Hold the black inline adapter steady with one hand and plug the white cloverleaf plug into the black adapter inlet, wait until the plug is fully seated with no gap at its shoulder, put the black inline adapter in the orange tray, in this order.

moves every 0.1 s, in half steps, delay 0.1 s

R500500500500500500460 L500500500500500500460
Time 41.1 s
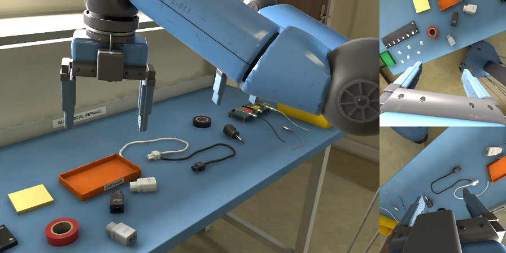C524 R535584469487599509407491464094e604545417 L475560375490599507598509520094e548530339

R491496500494508501460 L499500512502500499460
R474488503486520503460 L497502529504500500460
R457482505478532505500 L493502547506502499500
R442478506470540507500 L491504564508502498460
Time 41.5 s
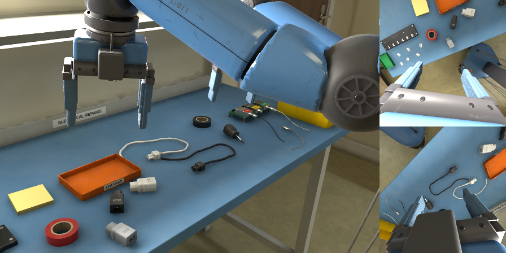C524 R531582469486599503404487475087e601546419 L474560379490599509598508520084e548529340

R431472507464548508460 L488506575509502500460
R425468508460554510500 L489506581511502499469
R422466508458556511500 L490504583512502498500
R421464508458556511500 L491504584511504499500
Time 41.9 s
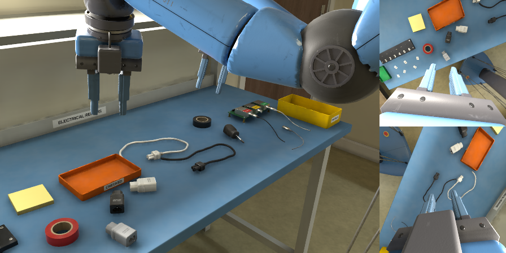C524 R513575471475595480405479523040e585545432 L471562398492598517598505519032e543522348

R421464508458556511500 L491504584511504499500
R420464511458556511500 L490504583512502498500
R422466512460554510500 L490504578512502498500
R429468511464550510500 L491504573511502499500
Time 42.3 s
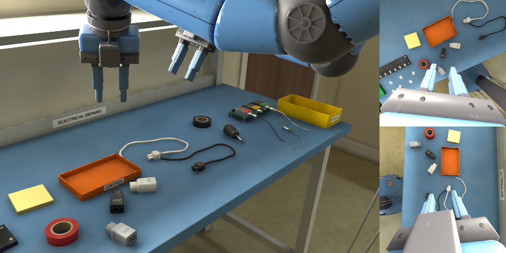C524 R496567473457584466425487565040e577543441 L469563416494597525599501517032e538513356

R441474509471542509500 L491502559509502500500
R456478507477532508500 L495500546507502501500
R469484505482524505500 L496500531
R479488502488516504500 L497500520503500501500
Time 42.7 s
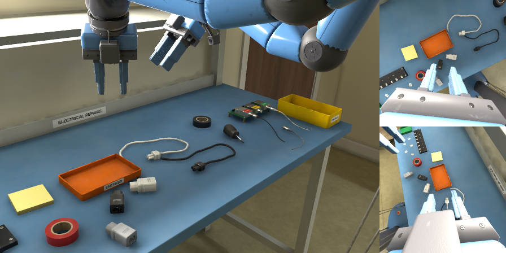C524 R486563475445575464443497582040e574542443 L467564427495595529599500516032e535506361

R488494499495508503500 L498500510
L499500503502500499500
R500500500
R500500500500500500500
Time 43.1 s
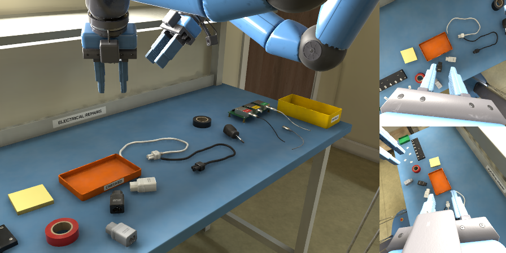C524 R484562475442573464448500585040e574541443 L467564428495595530599500516032e533503362

hold
R502502499 L502502499
R502510499e502510499 L502510499e502512499
R502520499e500522500 L500520500e500524500
R500530500e500534500 L500530500e500534500
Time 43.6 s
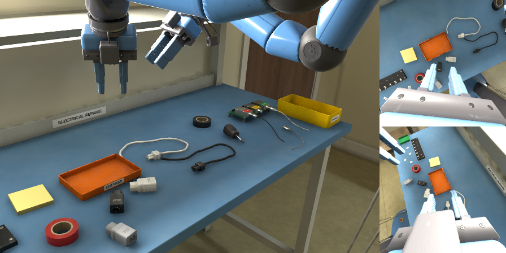C524 R484563475442573464448500585040e574542443 L467565428495595531599500516032e534504362

R498538501e500540500 L500538500e500540500
R500546500e502542499 L500548500e500542500
R500552500e504542498 L500552500e500540500
R500546500e502542499 L500544500e500540500
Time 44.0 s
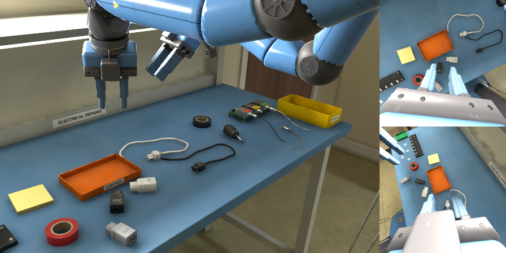C524 R484572475442573464448500585040e574550443 L467574428495595530599500516032e533512362

R502542499e502542499 L500542500e500542500
R502540499e502542499 L500542500e500542500
R500542500e500542500 L500542500e500542500
R500542500e500542500 L500540500e500542500
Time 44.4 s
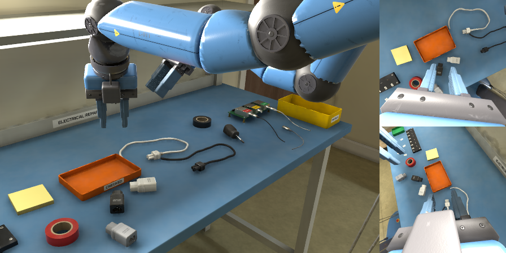C524 R484583475442573464448500585040e574562443 L467585428495595531599500516032e533523363

R500538500e500542500 L500538500e502544499
R500538500e500542500 L500540500e502544499
R500540500e500542500 L502542499e500544500
R500542500e500542500 L502542499e500542500
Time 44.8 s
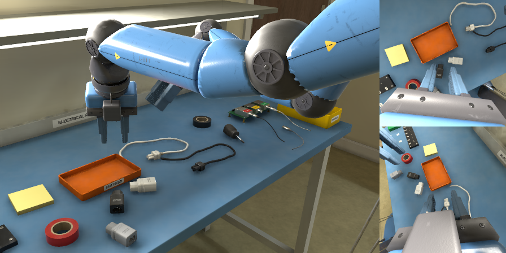C524 R484591475442573464448500585040e574569443 L467593428495595531599500516032e533530362

R500542500e502542499 L500542500e500542500
R502542499e502542499 L500540500e500542500
R502540499e500542500 L500538500e500542500
R500538500e500542500 L500540500e500542500
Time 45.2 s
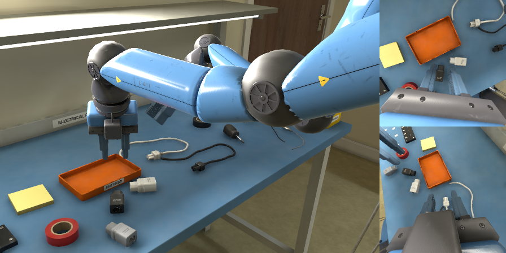C524 R484601475442573464448500585040e574579443 L467602428495595531599500516032e533540362

R500542500e500542500 L500542500e500542500
R500542500e500542500 L500542500e500542500
R500542500e500542500 L500542500e500544500
R500538500e500542500 L500538500e502544499
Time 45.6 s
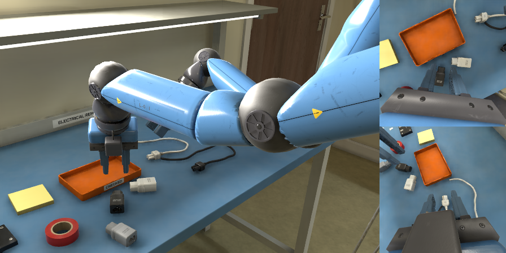C524 R484611475442573464448500585040e574590443 L467613428495595531599500516032e533551363

R502530499e498540501 L500530500e502544499
R502518499e498530501 L502520499e502534499
R500508500 L502508499
R500502500
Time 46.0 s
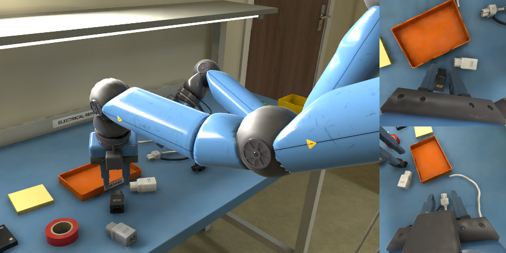C524 R484617475442573464448500585040e574596443 L467619428495595531599500516032e534558362

hold
hold
L500502500
hold
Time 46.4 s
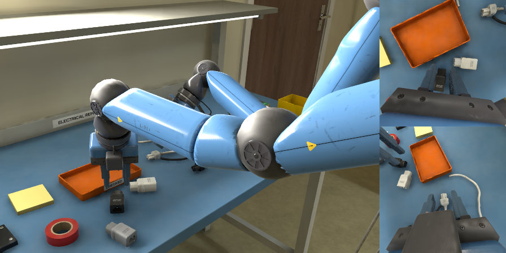C524 R484617475442573464448500585040e574596443 L467619428495595531599500516032e534558362

R502508499 L501506502
R503516501500502500500 L502516504
R503524501 L502524504
R503530501 L499530503
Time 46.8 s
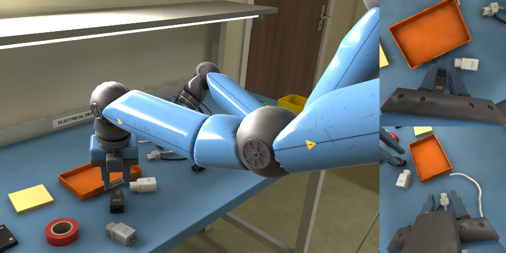C524 R484619475442573465448500586040e574597443 L467621429495595531599500516032e533557363

R503528501 L498528501
R500522500 L500522500
R500514500 L500514500
R502508499 L500508500
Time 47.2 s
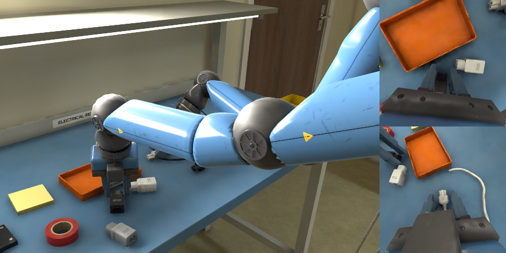C524 R484624475441573465449500586040e576597442 L467627429496595530599500516032e532555364

L500502500499502503500
R500502500
L502500499500500500500
L500500500
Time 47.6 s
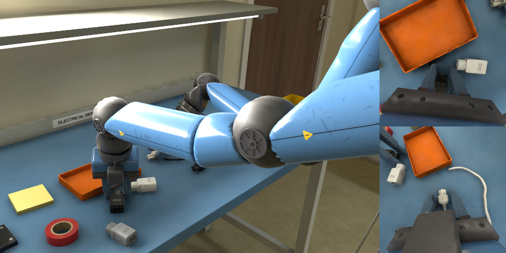C524 R484626475441573465449500586040e576597442 L467628429495595530599501515032e532554364

R500498500
hold
R500498500500500500460 L500500500500500500468
hold
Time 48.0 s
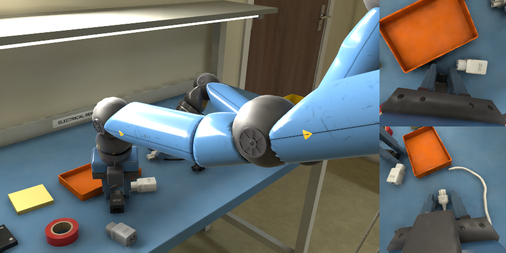C524 R484626475442573465449500586040e576597442 L467628429495595530599500515032e532554364

hold
hold
hold
hold
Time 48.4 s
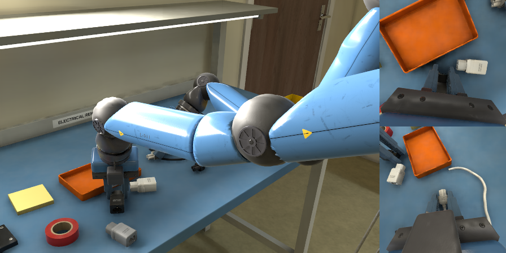C524 R484625475442573465449500586023e576597442 L467628429495595530599500515022e532554364

hold
hold
R502492499 L500478500500502500500
R502480499 L500454500500508504500
R500470500503500501500 L493444499497530515500
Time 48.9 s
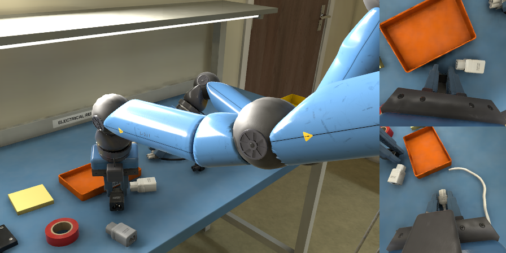C524 R484624475442573465449500586023e576597442 L467623429494595531599502513022e533557363

R500462500504498503500 L488448502494552526500
R500458500508496507500 L481460503490566532500
R499456503513494511500 L481476503486574537500
R496456502519492515500 L480482504485578540500
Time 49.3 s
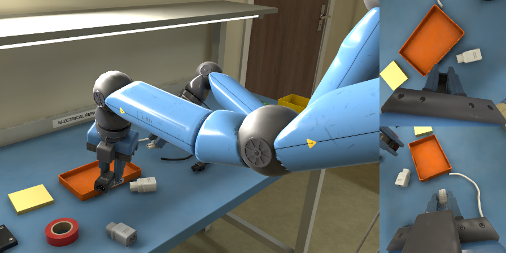C524 R484616475439573467447494585023e575597442 L464615430487595528594521473022e534557364

R496456502523490517500 L479486502484578538500
R498458501524490519500 L479484502481576537500
R498462501524490519500 L481484503479576536500
R495466498524490519500 L481484503477576537500
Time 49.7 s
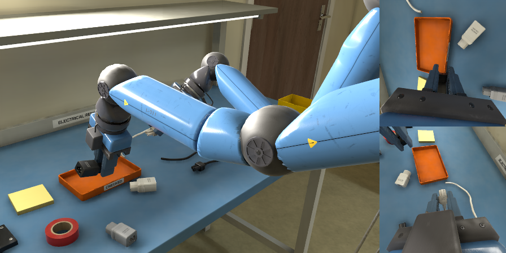C524 R483606476431568476443470577023e577598440 L459611430475593526547535419022e535558365

R490468494524490519500 L480484504474576537500
R484468488524490519500 L480484504471576536500
R479468482523490517500 L480482504470576537500
R473470476522490515500 L479482502469574535500
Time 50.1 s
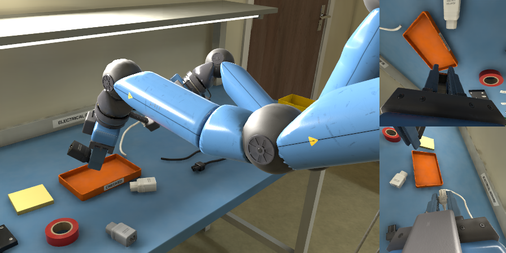C524 R481600474425563481443452566023e579598438 L455608431466591524492523403022e536558366

R471472472519492515500 L480484501466572534500
R471478472514494513500 L481484503464574535500
R471484472510494510500 L480484504462572534500
R471490468507496505500 L480482504460570535500
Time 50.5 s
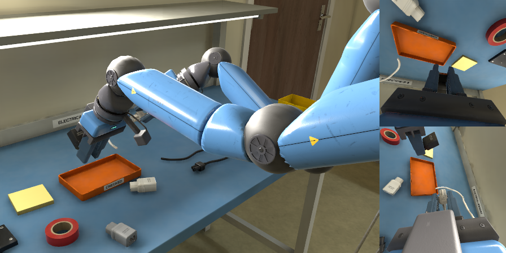C524 R474594468419557484445438556023e579599436 L450605432456587523439490421022e537558366

R471496468504500503500 L480482506459570533500
R470498469 L481484503456570533500
R471500468 L480482501456568533500
R470498466 L481482503454566533500
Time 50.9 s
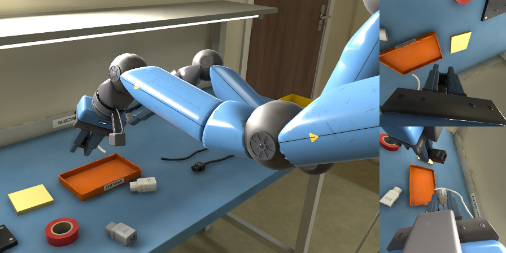C524 R468594461418556485446436554023e577599434 L446601433446582522417453471022e537557367

R471498468 L481482503452566533500
R473498471 L481482503453560532500
R475500475 L484486504458552527500
R480500479 L488488504466540521500
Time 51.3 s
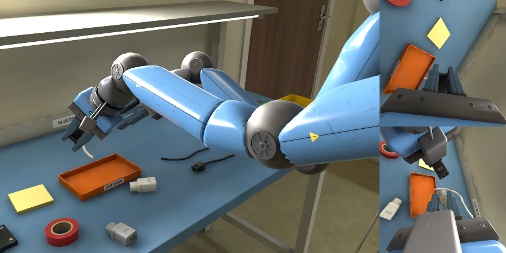C524 R461594453418556485446436554023e573598433 L441597434437575521433434535022e537557368

R485498485 L493490504474530516500
R492498489 L502494508485520510500
R494498492 L510496510491510505500
L509498509
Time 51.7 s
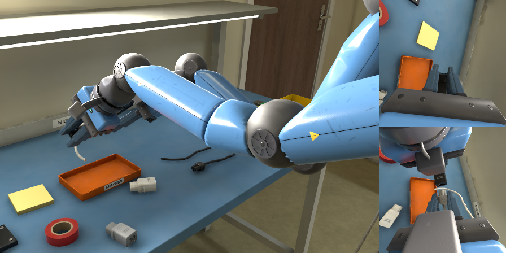C524 R459594451418556485446436554023e572598433 L441596435435573521445435553022e538557368

hold
hold
hold
R500500496
R498500492
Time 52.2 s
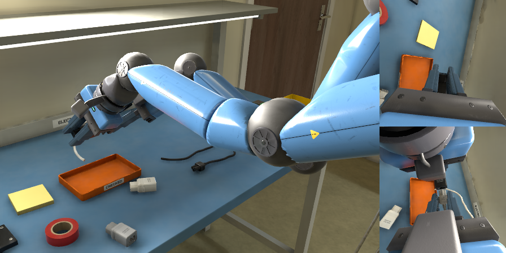C524 R458594450418556485446436554023e572598433 L441596436435573521446436554022e538557369

R495500491
R494498492
R492498493
R490498490 L505498504
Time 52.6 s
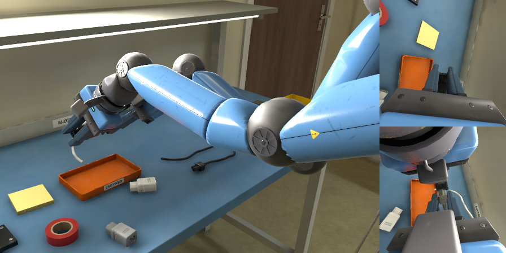C524 R457594449419556486446436554023e571597432 L441596435434573520446436554022e538557369

R489498488498498501500 L509498509502502499500
R488498486 L513498511
R488498486
hold
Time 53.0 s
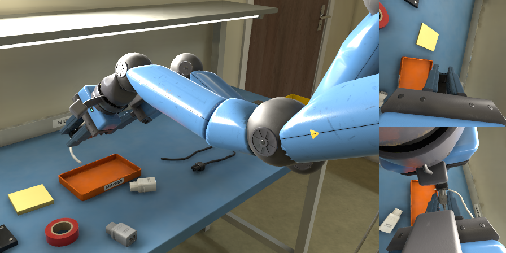C524 R456594448419557486445436554023e571597432 L440596434434572519446436554022e538557369

R493498490 L514500513
R494498494 L510500510
R494498494499498503500
hold
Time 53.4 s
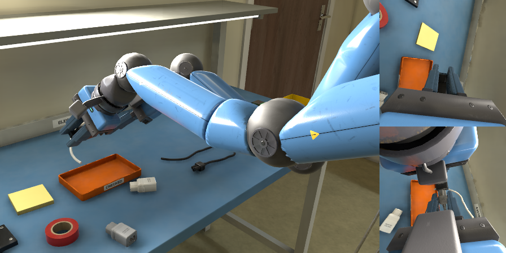C524 R456594448419557486445436554023e571597432 L440596435434572520446436554022e538557369

hold
R500498500
R506498508
R507498510498500501500
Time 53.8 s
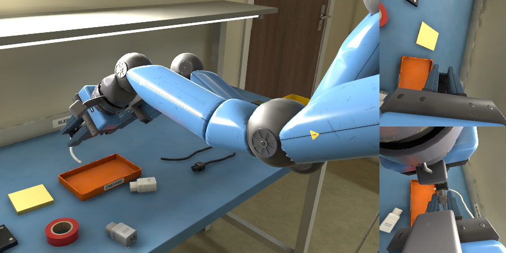C524 R457594449419557485445436554023e571597433 L441596435435573521446435554022e538557369

R507498510
hold
R503500501
L499498498
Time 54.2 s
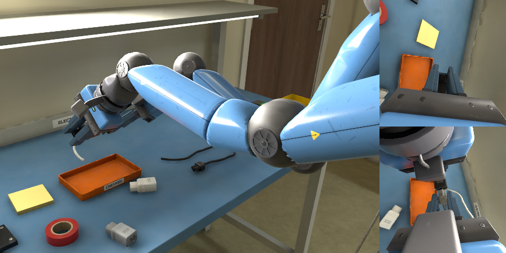C524 R458594450419557485446436554023e571597433 L441596436435573521446436554022e538557369

hold
hold
hold
hold
R501496497
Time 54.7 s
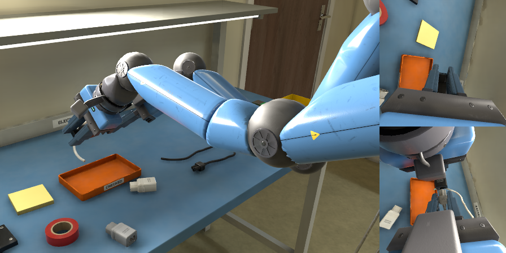C524 R458594450419557485446436554023e572597433 L441596436435573521446436554022e538557369

hold
R499498498
R496498497
R495498496
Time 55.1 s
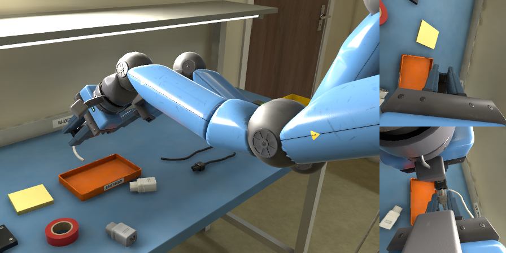C524 R458593450419557485446436554023e571597433 L441596436435573521446436554022e538557369

R494500494
R494500492 L503500501
R493498490 L504500503
R491498491 L505500504
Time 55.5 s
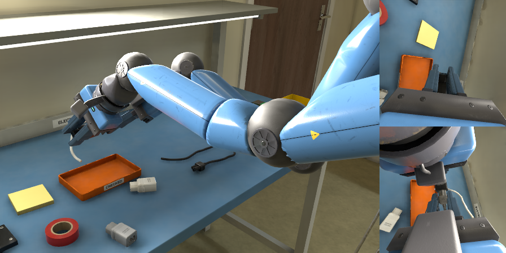C524 R457593448419557485445436554023e570597433 L441596436435573521446436554022e538557369

R490498490 L507498505
L508498507
hold
R498498496 L505500504
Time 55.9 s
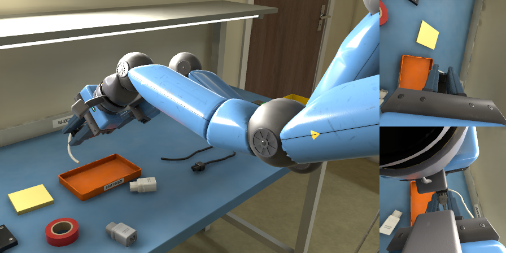C524 R456593448419557486445436554023e570597432 L441596436434573521446436554022e538557369

R500498500 L503500501
R500498500
hold
hold
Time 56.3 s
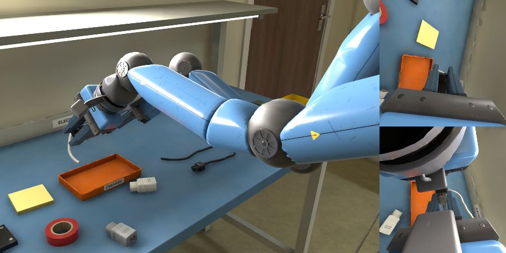C524 R456593448419557485445436554023e570597433 L441596436435573521446435554022e538557369

R500498500500502500514
R500498500500502500508
hold
hold
hold
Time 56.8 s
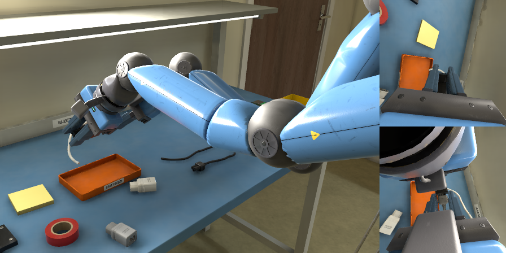C524 R456593448419557486446436554035e570597432 L441596436435573521446436554022e538557369

hold
R506504511
R516512530500498500500
R522516536
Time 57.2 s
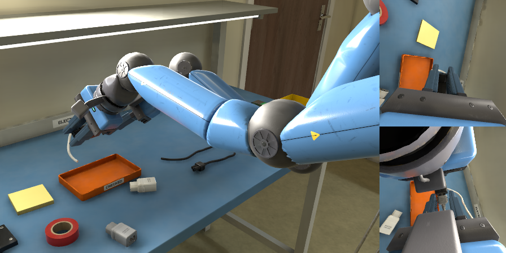C524 R456594449419557486446436554031e571597433 L441596436435573521446436554022e538557369

R517512527 L500498500
R508506516
hold
hold
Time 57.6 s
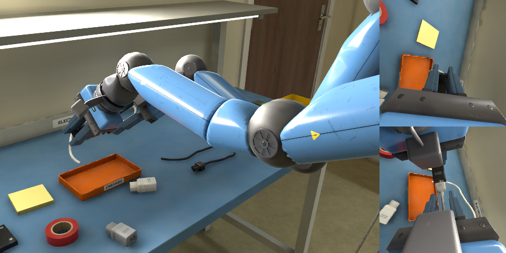C524 R459596455419557485445436554031e572598434 L441596436435573521446436554022e538557369

hold
R500498500501500502500
hold
hold
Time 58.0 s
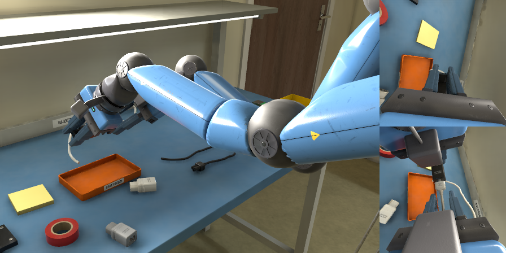C524 R459596455419557485445436554031e572598434 L441596436435573521446436554022e538557369

R500498500500500500469
hold
hold
R502500499
hold
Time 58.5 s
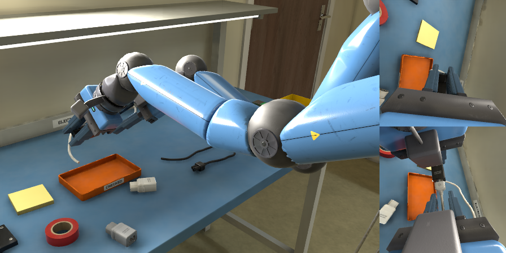C524 R459596455419556485446436554021e572598434 L441596436435573521446436554022e538557369

hold
hold
R496500497 L501498502
R494500492 L505498504
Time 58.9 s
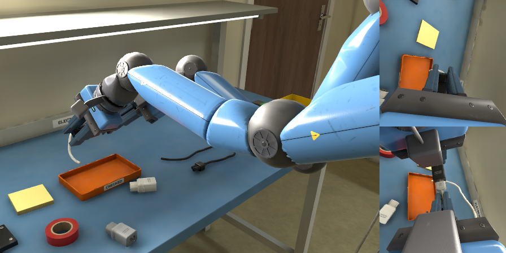C524 R459596455419556485446436554007e573598434 L441596436435573521446436554022e538557369

R490498490498498501500 L509498509502502499500
R488498486 L514498513
R482498480 L515500515
R482498480497498504500 L520500521504506495500
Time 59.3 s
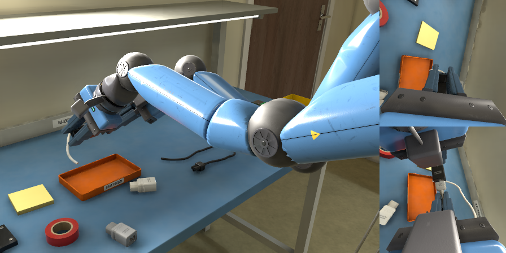C524 R458596454419557485445436554007e572598434 L441596435434572520446436554022e538557369

R482498480496496505500 L522500524
R481498478 L524500528
R481496478
R485496481499498503500 L523498522504504498500
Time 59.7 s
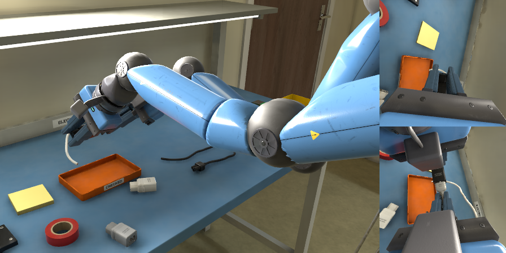C524 R457597453419556485446436554008e571597434 L441596435434573520445436554022e538557369

hold
R485498481496496502500 L522500524504508495500
R487498484496496502500 L517500518503508496500
R492498489498498501500 L511500512502504499500
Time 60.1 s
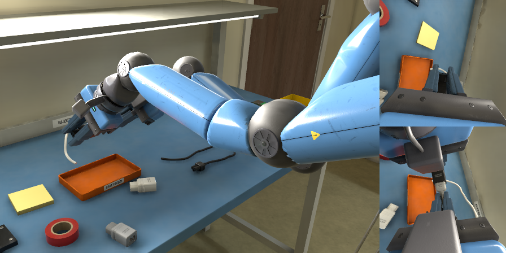C524 R457596453419556485446436554008e571597434 L441596435434573520445436553022e538557369

R496498493 L506502508
R501498497500500500500 L503500505
R502498499 L501500502
R502498499 L500500500500500500500
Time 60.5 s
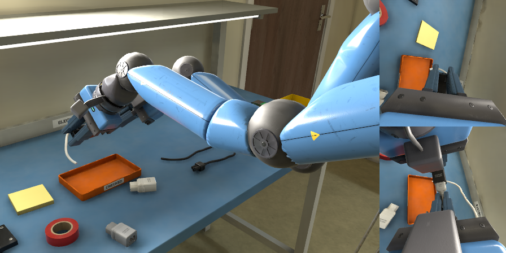C524 R457596453419557486446436554008e571597433 L441596436435573522446435554022e538557369

hold
R503498501
hold
hold
L499500498498498501514
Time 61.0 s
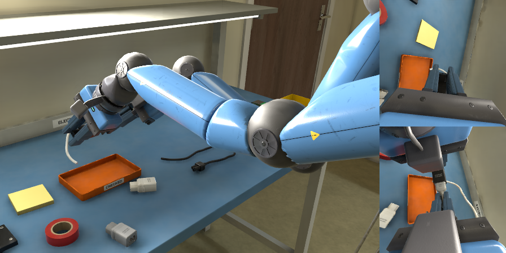C524 R458596453419557485446436554008e572597434 L441596436435573522446435554022e538557369

hold
hold
hold
hold
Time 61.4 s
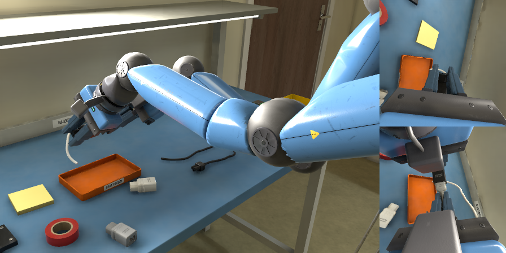C524 R458596453419557485445436554008e572597434 L441596435435573521446436554036e538557369

R500498500
L502496499
L510488497
L519480492
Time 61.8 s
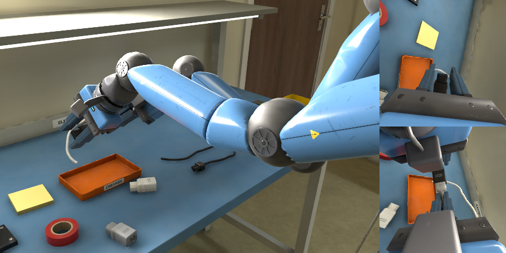C524 R458596453419557485445436554008e571597434 L441595435434573521446436554036e538557369

L524474478
R502500499 L526474459
R502516499 L522480439
R502536499499500498500 L515486426
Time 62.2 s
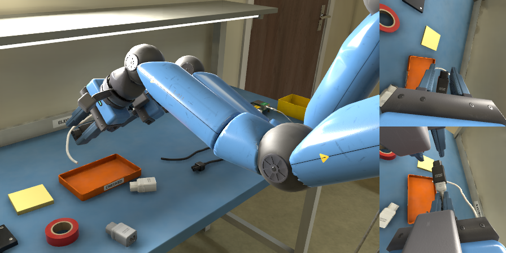C524 R458598453419557485445436554008e572598433 L447590427434573521446435554036e543568363

R503548496490502485500 L509494427
R504552495477502469500 L504498435
R508550494467502456500 L500502450
R511546492465504451500 L500502466
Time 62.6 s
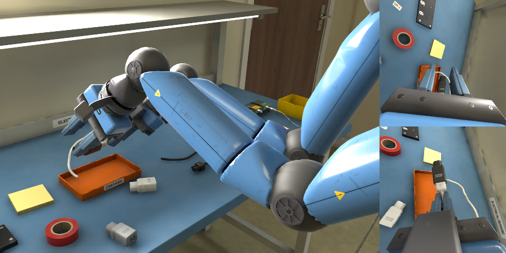C524 R459609452432569477435458563008e567596436 L449589413434573521446435554036e546575355

R513542491467504452500 L500500484
R513540491469504455500
R510538493476502468500
R507538496485502481500
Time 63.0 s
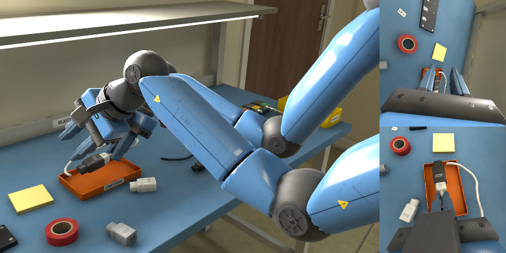C524 R461618450456581461429495570008e557591441 L449589411434573521446436554036e546576354

R504532498
R502526499499500498500
R502518499
R502510499
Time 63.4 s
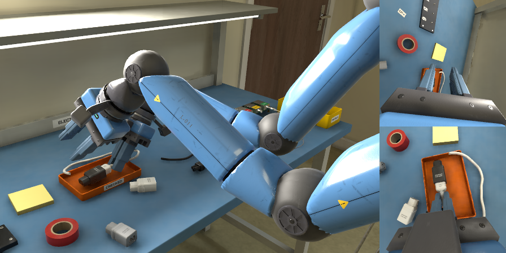C524 R461624450459581459429500571008e557591441 L449589411434573521446436554036e546576354

R500506500
hold
hold
hold
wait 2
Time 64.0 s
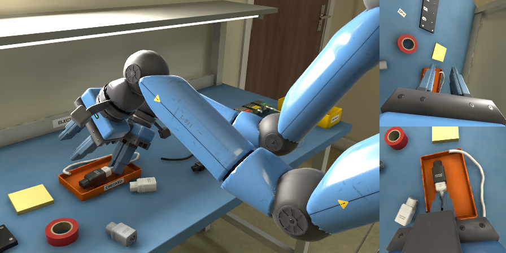C524 R461625450459581459429500571008e557591441 L449589411434573521446436554036e546576354

R502496499
hold
hold
R500500500500500500536
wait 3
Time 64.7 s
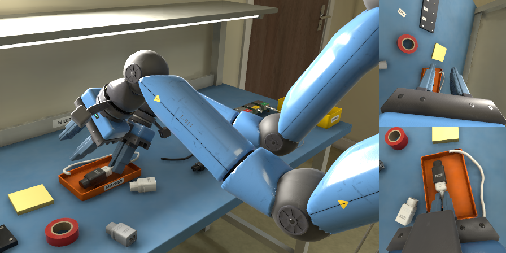C524 R462625450459581459429500571008e557591441 L449589411434573521446436554036e546576354

hold
hold
hold
hold
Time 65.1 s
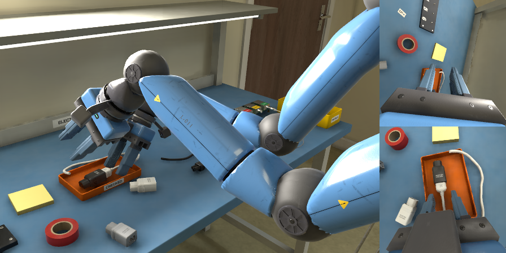C524 R461625450458581459429499571044e557591441 L449589411434573521446436554036e546576354

R500498500
R503482501
R506462499
R526448493
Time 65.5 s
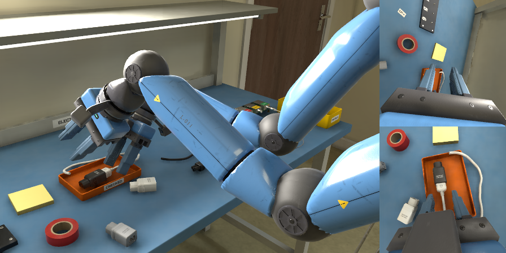C524 R462621450458581459430499571044e557591441 L448589411434573521446436554036e546576354

R548442488
R570450483
R586462479 L502498499
R584472480
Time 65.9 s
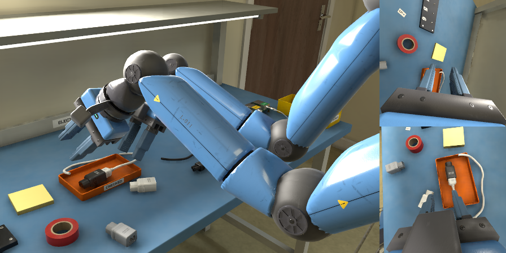C524 R476610447458581460430499571044e566595438 L449589411434573521446436554036e546576354

R574478481
R555484484
R537488489
R520494496
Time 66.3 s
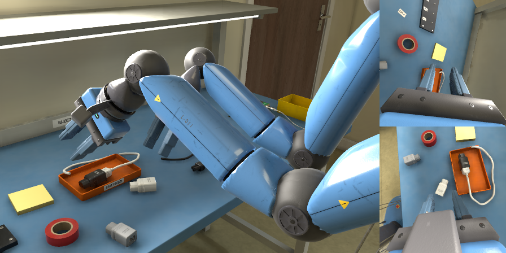C524 R488607444458581460430499571044e573598435 L449589411434573521446436554036e546576354

hold
hold
hold
hold
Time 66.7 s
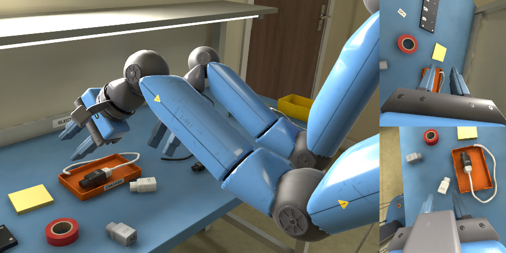C524 R490606444458581459430499571044e575598434 L449589411434573521446436554036e546576354

hold
hold
hold
hold
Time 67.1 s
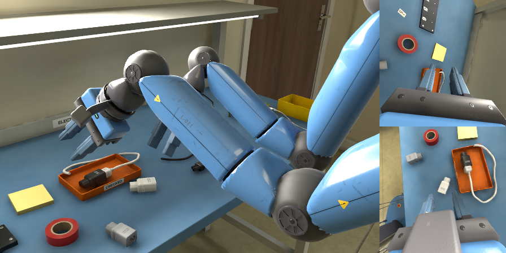C524 R490606444458581459429500571044e575598434 L449589411434573521446436554036e546576354

hold
hold
hold
hold
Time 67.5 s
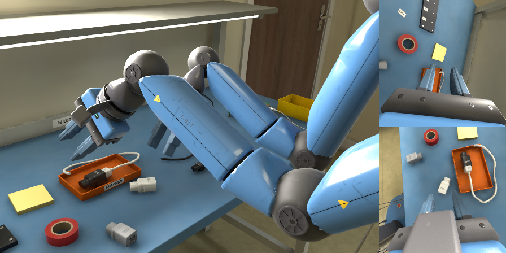C524 R490606444458581459429500571044e575598434 L449589411434573521446436554036e546576354

hold
hold
hold
hold
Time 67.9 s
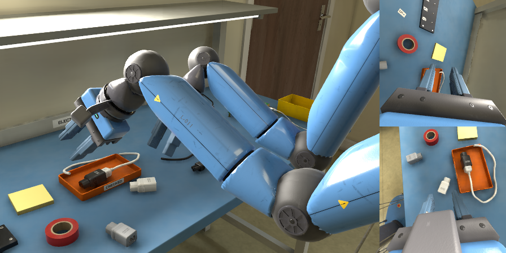C524 R490606444458581459429499571044e575598434 L449589411434573521446436554036e546576354

done
